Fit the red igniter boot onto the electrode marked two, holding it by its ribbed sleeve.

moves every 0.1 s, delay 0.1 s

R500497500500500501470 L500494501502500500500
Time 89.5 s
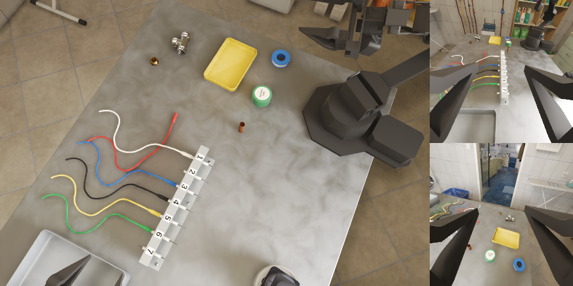C569 R550648376409534525522487597066 L461672261549534581586499449066

R499498500500500500500
hold
hold
hold
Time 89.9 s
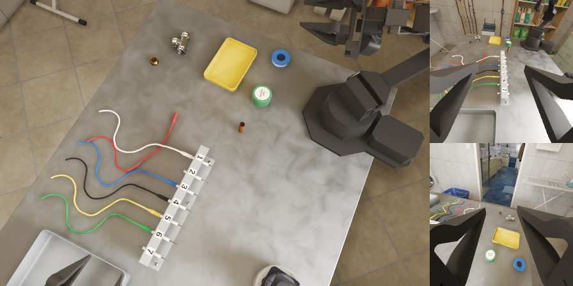C569 R550648376409534525522487597040 L461672261549534581586499449066

hold
R494509490498502495500
R490520480495503489500
R482527470490505485500
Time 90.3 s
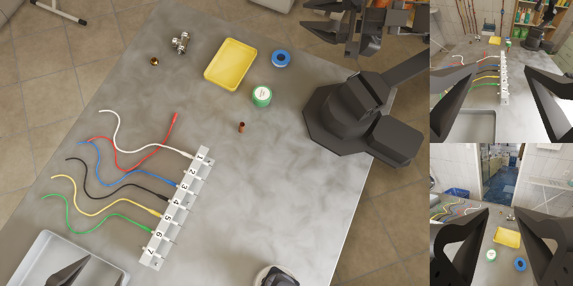C569 R549649375410536525522488597036 L461672261549534581586499449066

R476529465485508483500
R471530464482511483500
R466533464478515482500
R462536465474519483500
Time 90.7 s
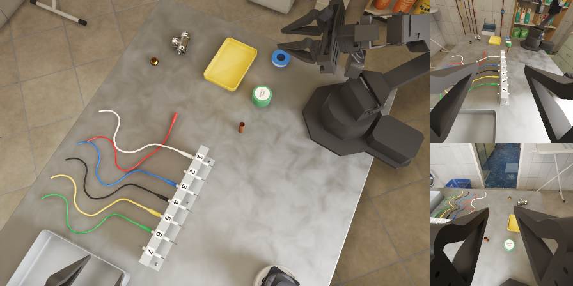C569 R542659365421556525529499596036 L461672261549534581586499449066

R456537469471523485500
R452535473470526488500
R446532479470529492500
R442530484470531495500
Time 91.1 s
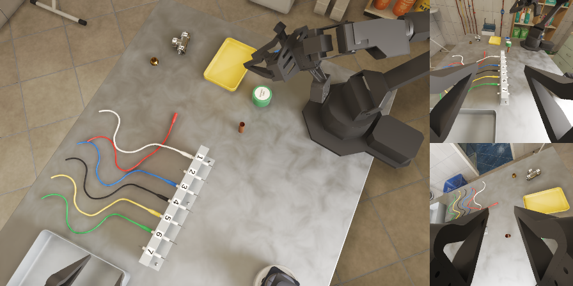C569 R529672355438575521554521582036 L461672261549534581586499449066

R439528490472531498500
R437528496473532501500
R436529502475532502500
R436532506477532502500
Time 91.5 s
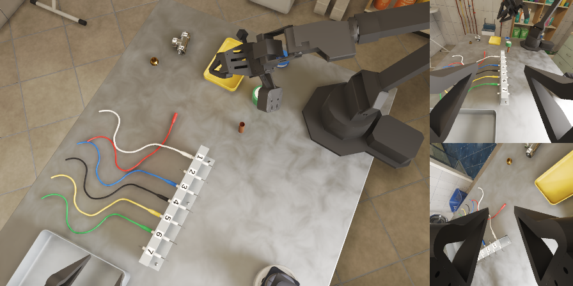C569 R511682352447583516578540548036 L461672261549534581586499449066

R438536509478532502500
R441542509479531501500
R444548509480531500500
R449551507482529499500
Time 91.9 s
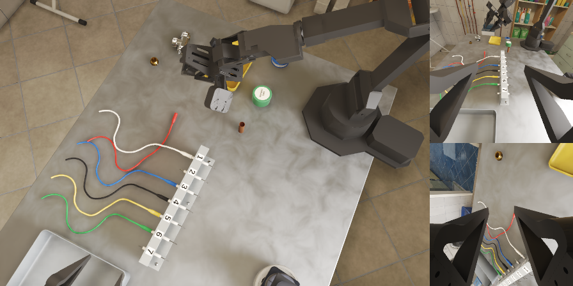C569 R493695355452587513588548507036 L461672261549534581586499449066

R456549504485525498500
R465542500489520498500
R475530495495512498500
R484518492499505498500
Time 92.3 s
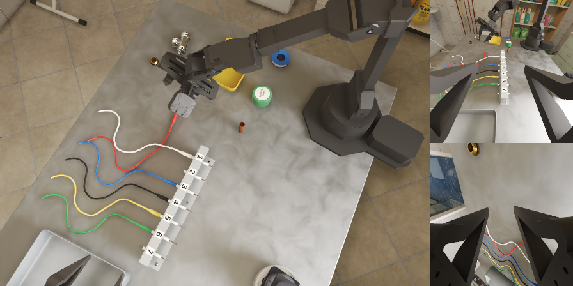C569 R481711358458590512586543475036 L461672261549534581586499449066

hold
R494500493
hold
hold
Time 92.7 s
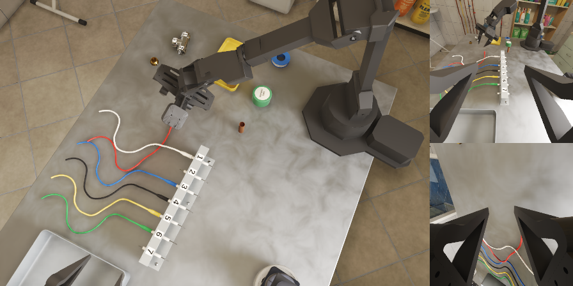C569 R479716356461591512587541472036 L461672261549534581586499449066

hold
hold
hold
hold
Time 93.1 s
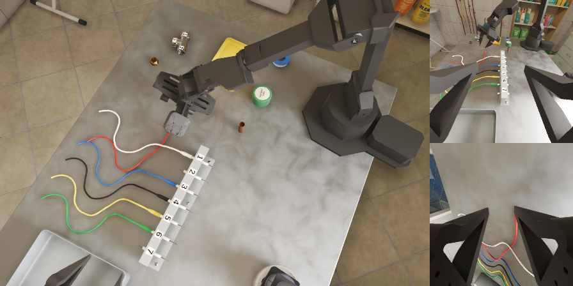C569 R479716356461591513587541472036 L461672261549534581586499449066

hold
hold
R498497494500499501500
R502500493500499500500
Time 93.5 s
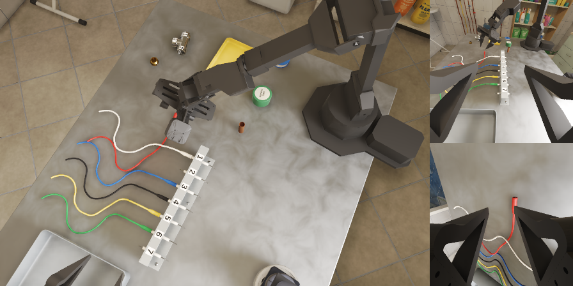C569 R479716356461591513587541472036 L461672261549534581586499449066

R504502490
R505505488
R506506486500499500500
R506505484
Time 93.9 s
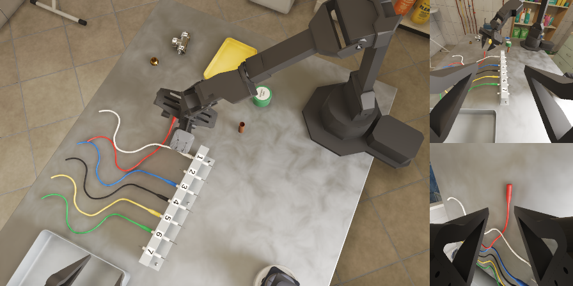C569 R480717355462591513587541472036 L461672261549534581586499449066

R505497484499499502500
R503489487499499504500
R502487489
R500486491
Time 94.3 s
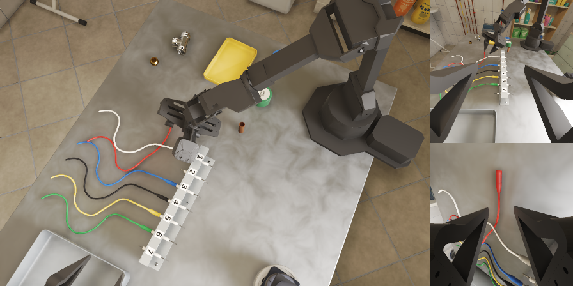C569 R482719351462592512587540472036 L461672261549534581586499449066

R499485494
R498485496
hold
hold
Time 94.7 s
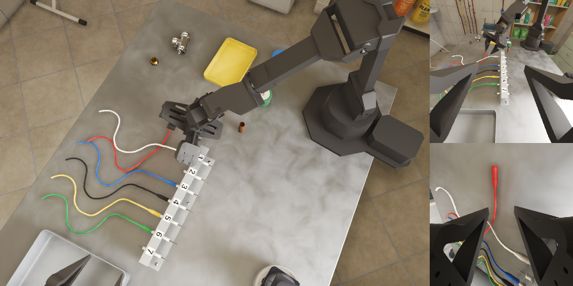C569 R483719349462592512587540472036 L461672261549534581586499449066

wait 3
R498492501499500503500
R499498505499501501500
R499500508499502501500
R499501512499503500500
R500502514499504500500
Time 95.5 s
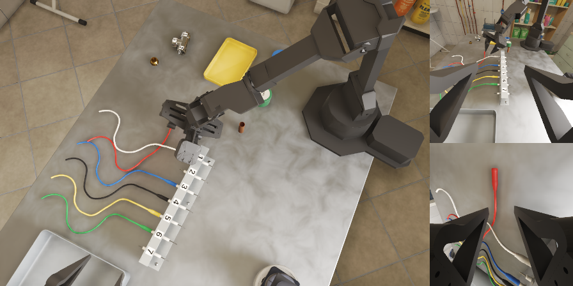C569 R483719351462592512587540471036 L461672261549534581586499449066

R500502516499504500500
R500502517499504500500
R499501517499504500500
R498500516500504501500
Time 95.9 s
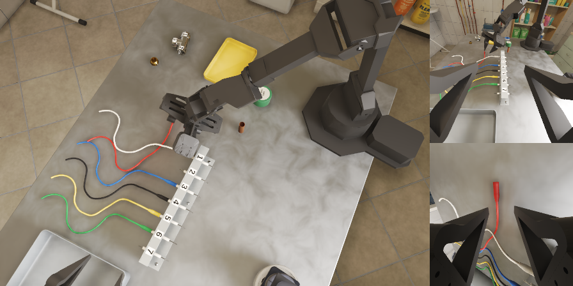C569 R483720355463592513586539468036 L461672261549534581586499449066

R497499514500504501500
R497499512
R496498510499502501500
hold
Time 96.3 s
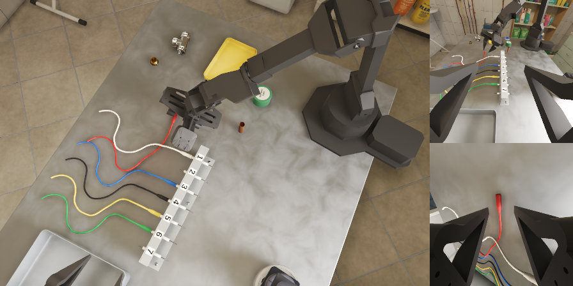C569 R483721359464592514585539465036 L461672261549534581586499449066

hold
R495496502500501502500
hold
hold
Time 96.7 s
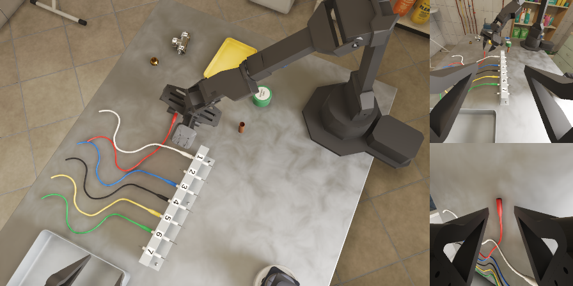C569 R483721360464592514585538464036 L461672261549534581586499449066

hold
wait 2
R494496500499500502484
R492497500
R489499501499500503500
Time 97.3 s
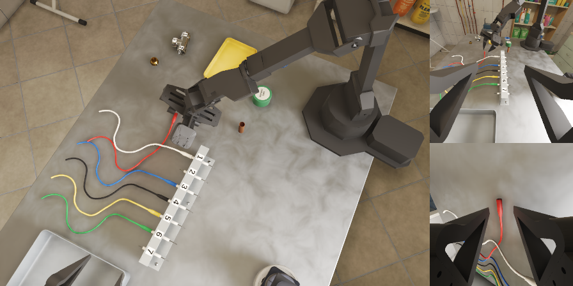C569 R483721360464592514585538464030 L461672261549534581586499449066

R488501501498500503500
R488502502
R488502502498499503500
R489500502
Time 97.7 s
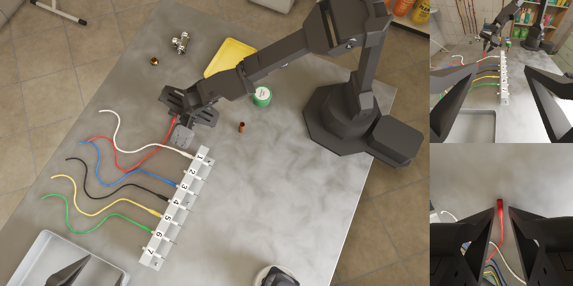C569 R482723360464592513585538463020 L461672261549533581586499449066

R490498501
hold
hold
hold
R492497501500501502480
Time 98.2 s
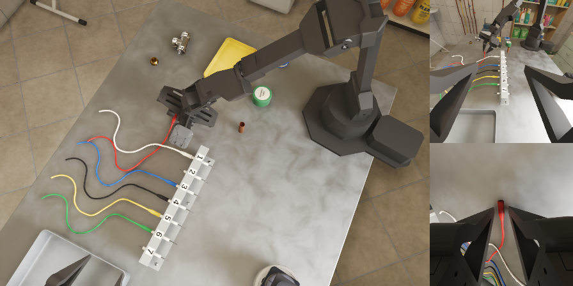C569 R481724361463592512585538464020 L461672261549533581586499449066

R492498501
R492499501
hold
R493497501
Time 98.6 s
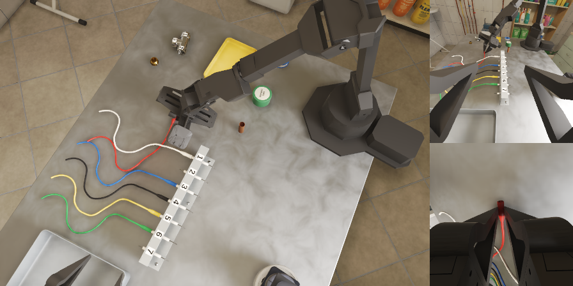C569 R480725361464592512585538463008 L461672261549533581586499449066

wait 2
R492481499498502504500
R491465497495505506500
R490452494489513508500
R488442491483522511500
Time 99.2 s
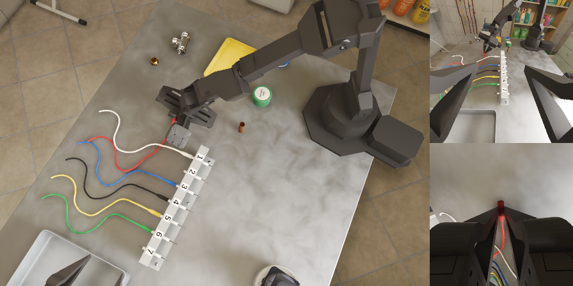C569 R480724360464593511584537460008 L461672261549533581586499449066

R490444489478528512500
R493452488476531513500
R493459485475531514500
R492465482475531514500
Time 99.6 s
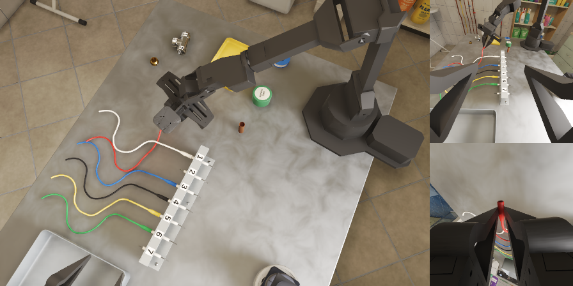C569 R479713357459591502564530430008 L461672261549533581586499449066

R492471479476532513500
R491475476476532511500
R490481474476532507500
R489486473476531502500
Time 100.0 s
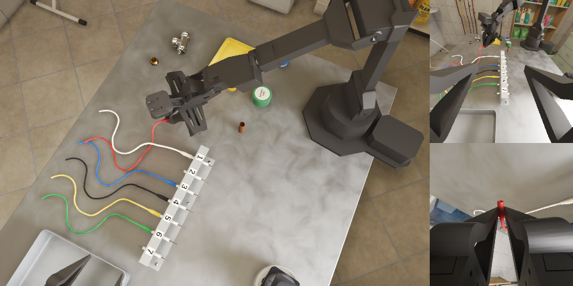C569 R477708351450586496531513406008 L461672261549533581586499449066

R490487472476530496500
R490487471476529491500
R492491469477526484500
R493493467478524480500
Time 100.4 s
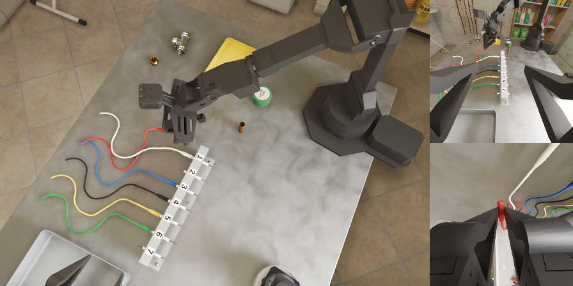C569 R475706343453587490496487401008 L461672261549533581586499449066

R494494466480522476500
R495495465482520473500
R496499466485517474500
R498505468488513477500
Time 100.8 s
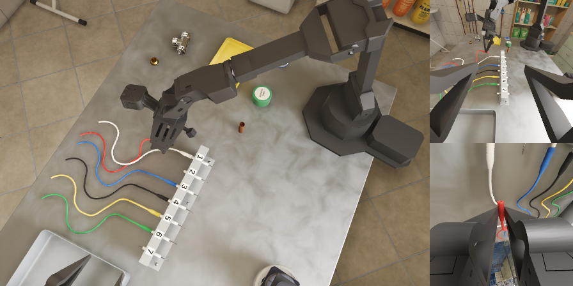C569 R474707333474595480465472411008 L461672261549533581586499449066

R502511475492508484500
R505513482495505490500
R504503488497502497500
R502491491498501502500
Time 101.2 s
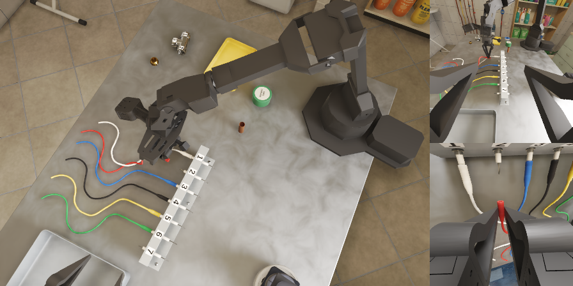C569 R476711326490596474451472417008 L461672261549533581586499449066

R502488493
R502487495499500504500
R502486496
R501484496
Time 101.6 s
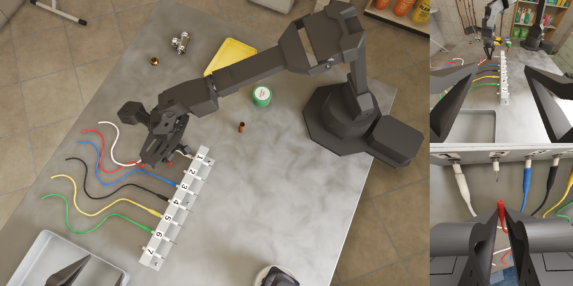C569 R477713325491596473451472417008 L461672261549533581586499449066

R500482497
R499481497
hold
hold
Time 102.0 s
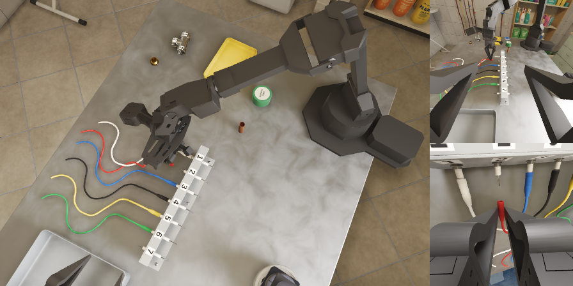C569 R478713325491596473451473417008 L461672261549533581586499449066

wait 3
R498482497
R499483496499500504500
R499484495
R500484495498500504500
R501485495
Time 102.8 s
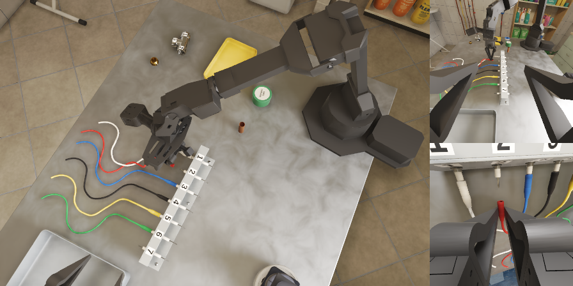C569 R478713324491596473451473417008 L461672261549533581586499449066

R501485495498499504500
R501483495499499504500
R501482495
R501482496499500504500
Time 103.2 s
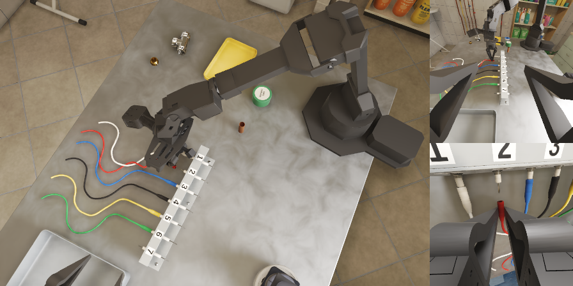C569 R479714323492596473451472417008 L461672261549533581586499449066

R501482496
R500482497
hold
hold
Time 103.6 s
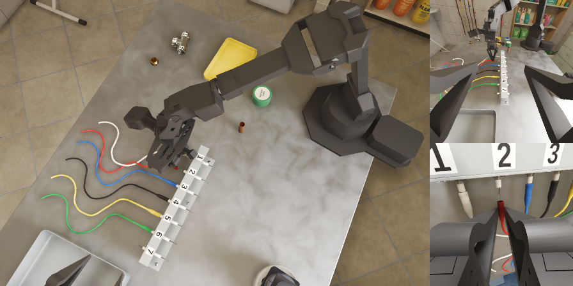C569 R481714323493596473450473418008 L461672261549533581586499449066

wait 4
R498481498
R499481497
R500481497
R501482497
R502483496
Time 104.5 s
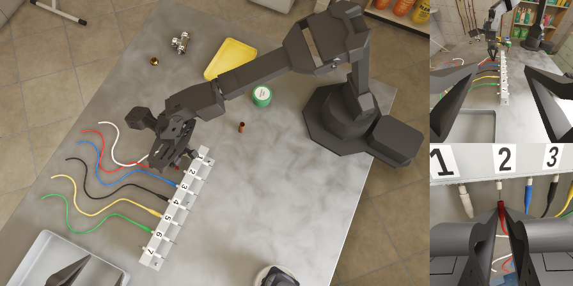C569 R481714323493596473450473418008 L461672261549533581586499449066

R502483495
R502483494499500504500
R503483494
R503484494
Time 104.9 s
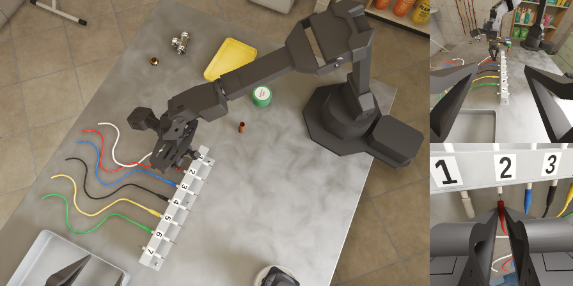C569 R482714322492596473450473418008 L461672261549533581586499449066

hold
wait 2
R503485492499498502500
R506486490
R509486488498497501500
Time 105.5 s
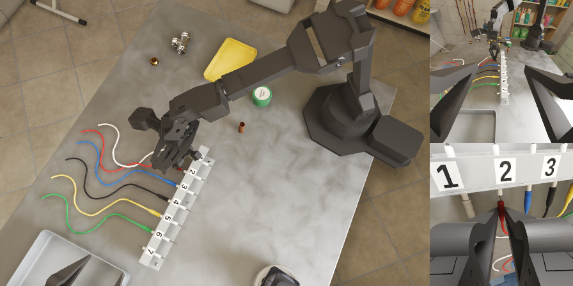C569 R483714322492596473450473418008 L461672261549533581586499449066

R511487486498497500500
R512488484498497500500
R514489483498496499500
R515490482
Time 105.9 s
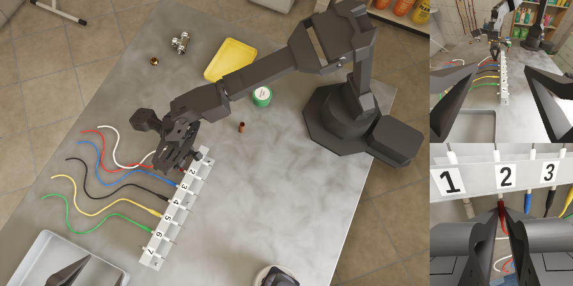C569 R484714322493596473450473418008 L461672261549533581586499449066

R516490481
R516491481498496499500
R514491482
hold
hold
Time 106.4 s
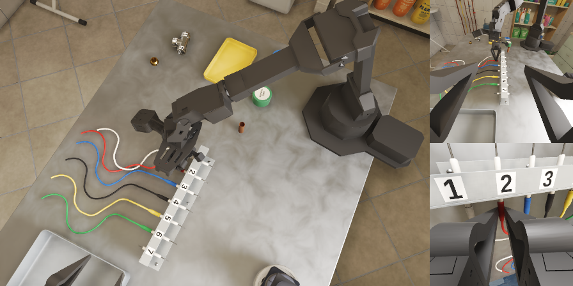C569 R485714321493596473451473417008 L461672261549533581586499449066

R508491488498497500500
R502491493499499501500
R497491498499500502500
R493491502500501503500
R492491503
hold
R494489501
R496488500499500503500
R496487499
hold
hold
R496487499499500503510
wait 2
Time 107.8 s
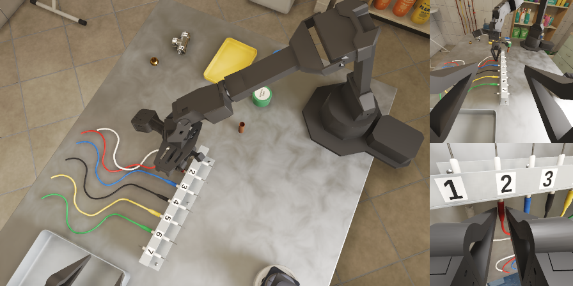C569 R485714321493596473450473417017 L461672261549533581586499449066

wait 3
R494478499499500505500
R492469499498500506500
R490457500
R489446500496500508500
R488441501494500509500
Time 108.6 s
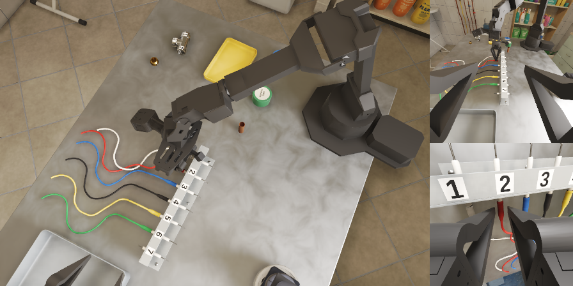C569 R485712321493596472451473417018 L461672261549533581586499449066

R488440502492499509500
R488442502491499510500
R489445502490500510500
R490451502491500509500
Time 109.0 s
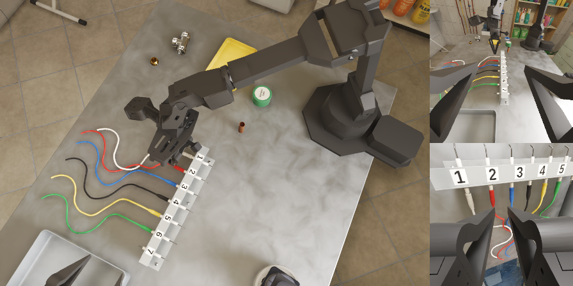C569 R482701321490594467452466419018 L461672261549533581586499449066

R491457502493500508500
R493464501495500507500
hold
hold
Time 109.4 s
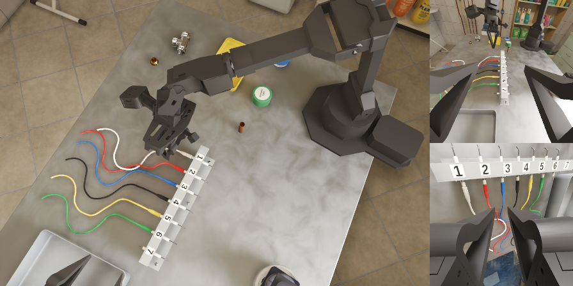C569 R480694322487591460454459421018 L461672261549533581586499449066

hold
R488489506501499508500
R477501512505498512500
R463509522509496518500
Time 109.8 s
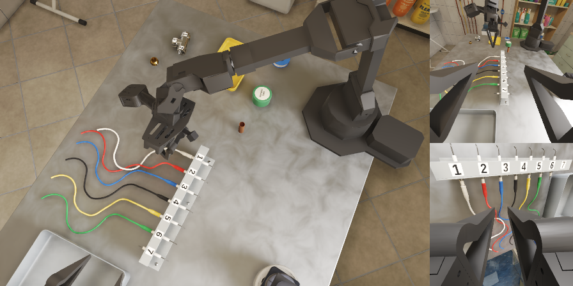C569 R480693322485590460455458421018 L461672261549533581586499449066

R452517530513495523500
R445519536516493526500
R441518540518492528500
R440518541520491528500
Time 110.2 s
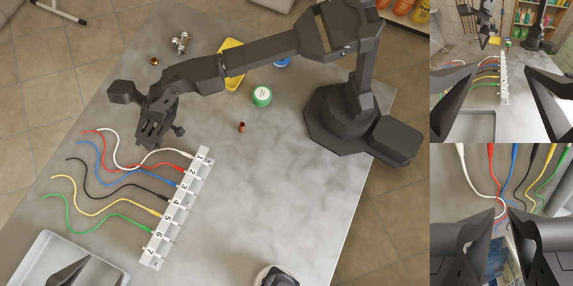C569 R466700331468590471470461413018 L461672261549533581586499449066

R439518542522491527500
R440519542524491526500
R442519542523491523500
R448520538519493519500
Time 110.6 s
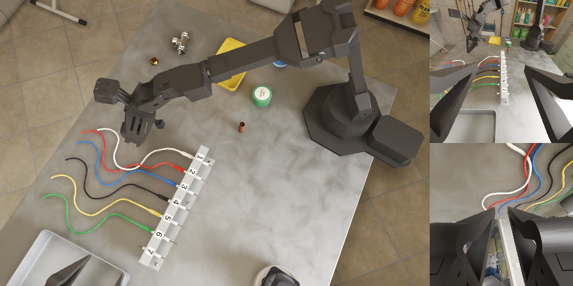C569 R449708343447584487489478403018 L461672261549533581586499449066

R455519532514495514500
R465515524509497510500
R473510517
R482502511
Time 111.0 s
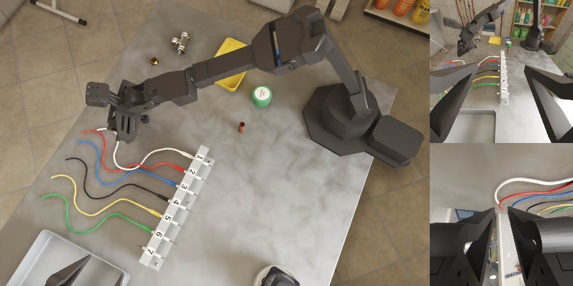C569 R438717352437578496497492400018 L461672261549533581586499449066

R488496506
hold
hold
hold
hold
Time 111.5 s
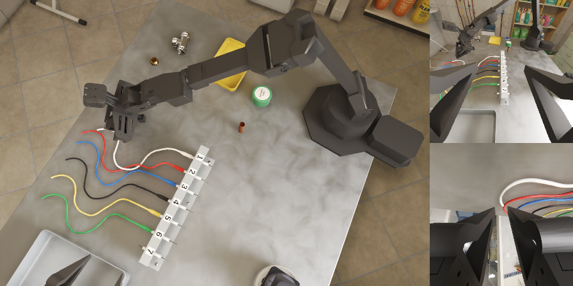C569 R435720354437577497497493400018 L461672261549533581586499449066

hold
R492492500
R491495498
R490499497
R490501497
R490502497
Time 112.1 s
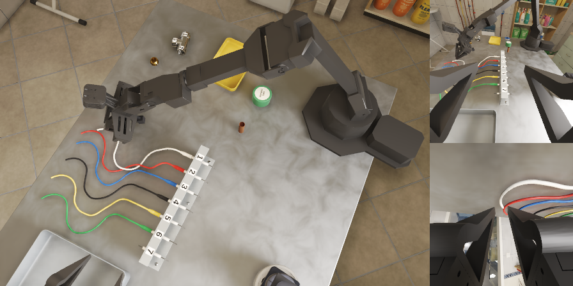C569 R435721354437577497497493400018 L461672261549533581586499449066

R491501498
R494502500500500502500
R497503502
R498501504500500501500
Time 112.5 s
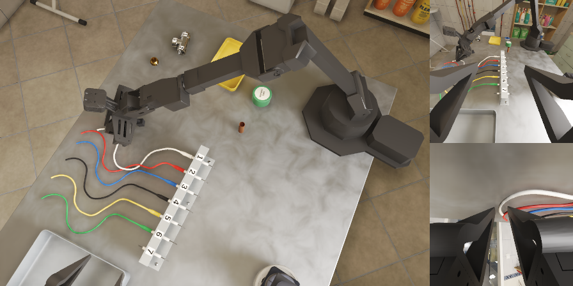C569 R434725354437577497497493400018 L461672261549533581586499449066

R498501508
R497499513500501501500
R495497519500501502500
R493495525
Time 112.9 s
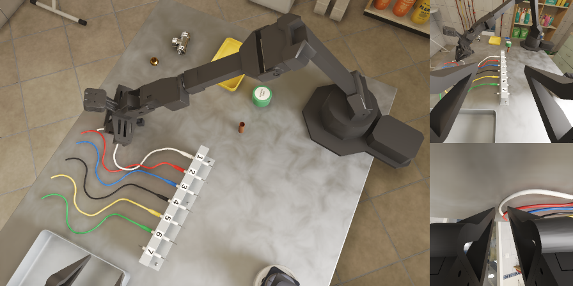C569 R434725354436577496498493400017 L461672261549533581586499449066

R492494532500502503500
R493494536
R494493535
R495493534
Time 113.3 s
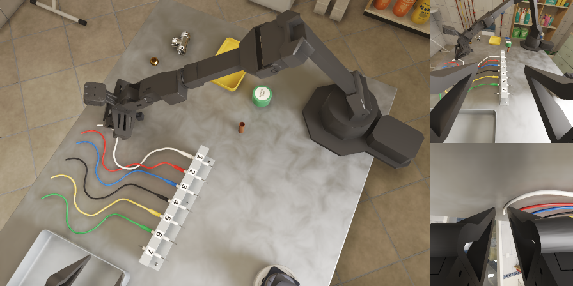C569 R433724358436576495499493400017 L461672261549533581586499449066

R496493531500502502500
hold
hold
hold
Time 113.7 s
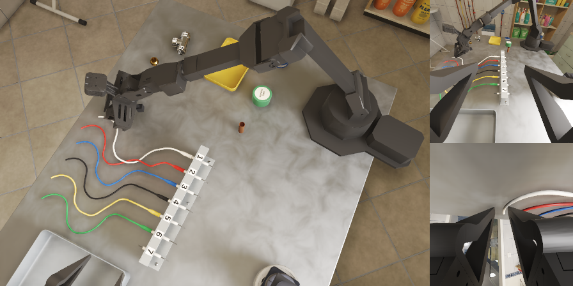C569 R433724364435576495499493400018 L461672261549533581586499449066

hold
hold
R495478509500501504500
R495464507500501505500
R500456505
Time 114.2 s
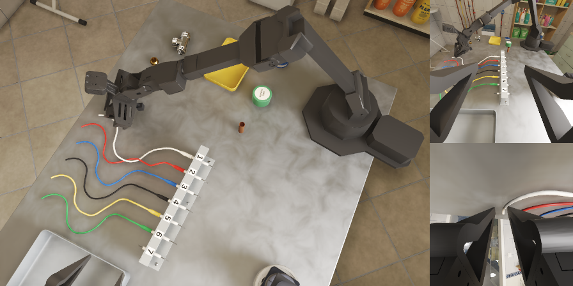C569 R433724364435576495499492400018 L461672261549533581586499449066

R506449504500501504500
R512438503501500503500
R517433503501500502500
R519432504
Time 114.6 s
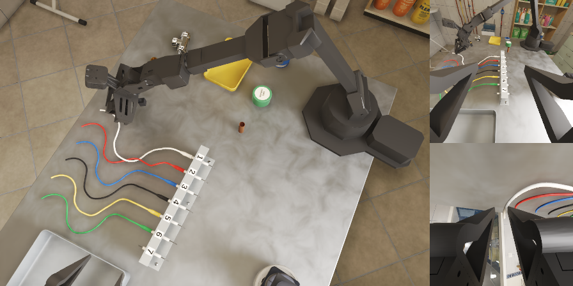C569 R436718365437577495498492400018 L461672261549533581586499449066

R519436503500500503500
R516445503500500503500
R512454502500500502500
R507463502
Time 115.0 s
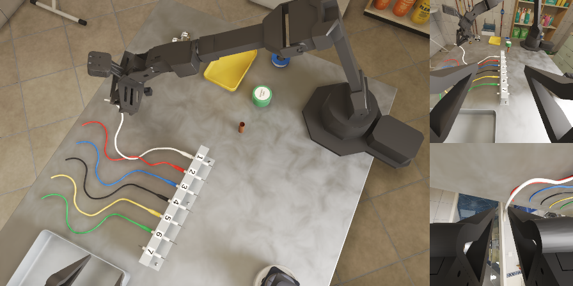C569 R442707365439579495498492400018 L461672261549533581586499449066

hold
hold
hold
R495486502
R490498501
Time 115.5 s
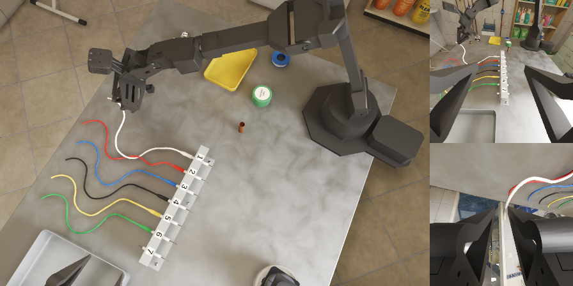C569 R443705365440580495498492400018 L461672261549533581586499449066

R484509500
R481522500
R479526499500500504500
R478525499500500505500
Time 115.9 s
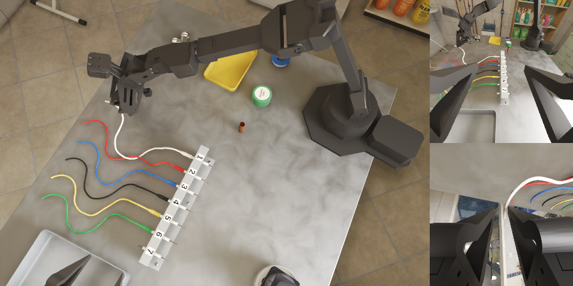C569 R440710365439579495498492400018 L461672261549533581586499449066

R478522499
R480518500501501505500
R483512500
R485507499
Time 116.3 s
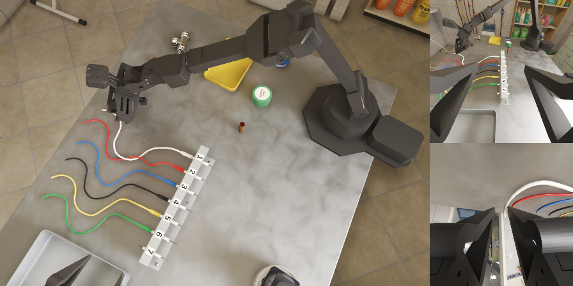C569 R435720366437577496498493400018 L461672261549533581586499449066

R488501499500500504500
hold
hold
R493490500
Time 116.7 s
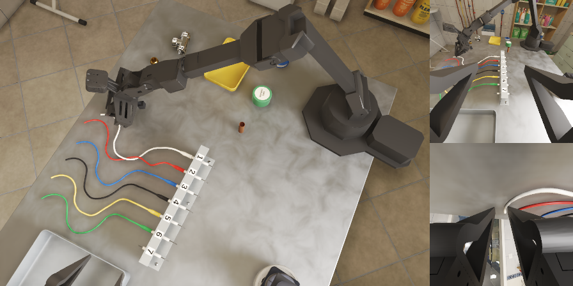C569 R434724365436577496498493400018 L461672261549533581586499449066

hold
hold
R495481499501500504524
R496475497501500505500
R496474495
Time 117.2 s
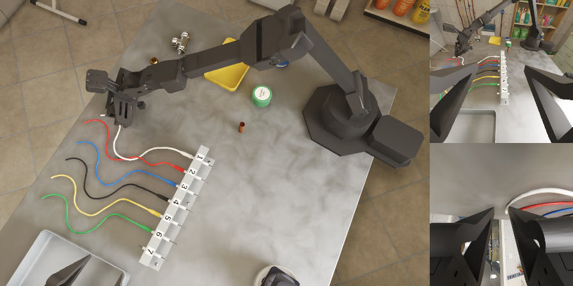C569 R433724365436577496497493400029 L461672261549533581586499449066

R495472494
R493466492500500506500
R491458493500499507500
R492448496
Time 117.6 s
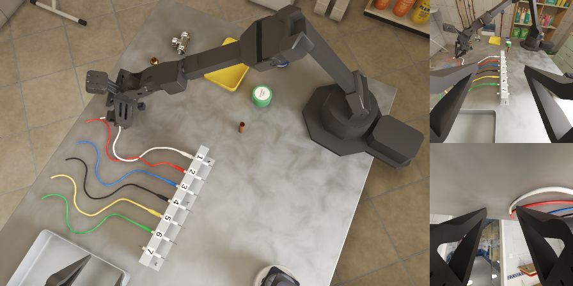C569 R434724364436577496497493400042 L461672261549533581586499449066

R494439499
R502433499500499505500
R510432500500500503500
R517433500500500502500
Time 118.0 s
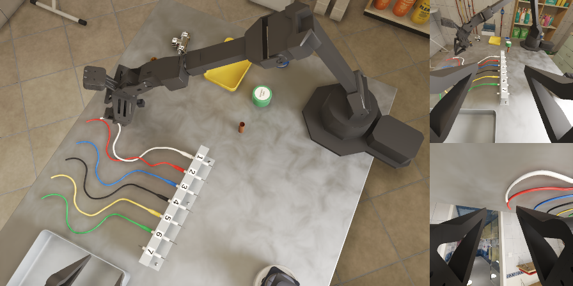C569 R435717364437577495498492400042 L461672261549533581586499449066

R520438501500500502500
R517447501
R513454501500500503500
hold
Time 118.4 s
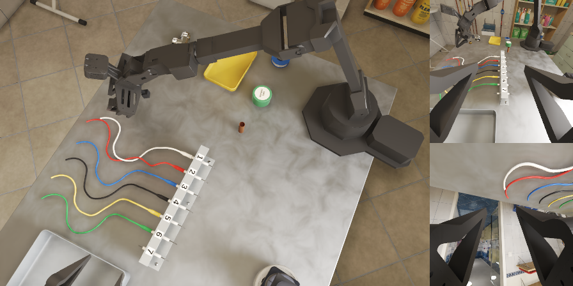C569 R440706363439579495498492400042 L461672261549533581586499449066

hold
hold
hold
hold
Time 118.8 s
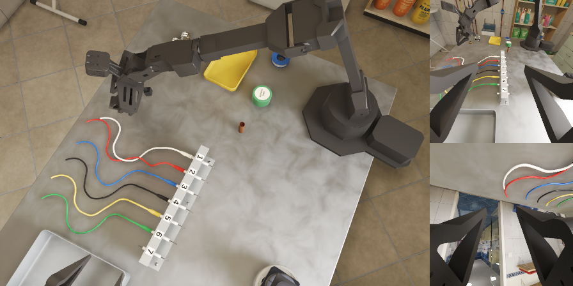C569 R442704363439579495498492400042 L461672261549533581586499449066

hold
hold
hold
hold
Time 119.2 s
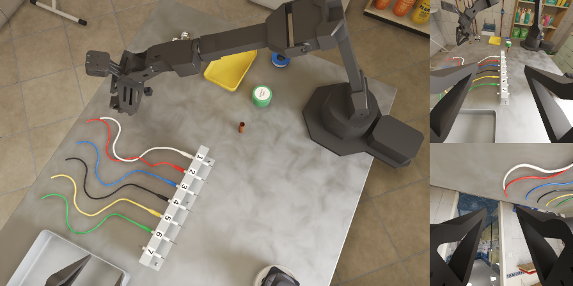C569 R442704363440579495498492400042 L461672261549533581586499449066

hold
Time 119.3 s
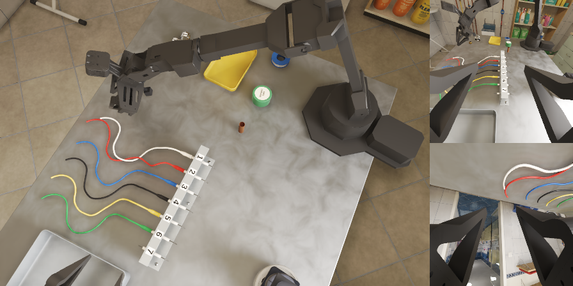C569 R442704363440579495498492400042 L461672261549533581586499449066

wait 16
R499473502
done
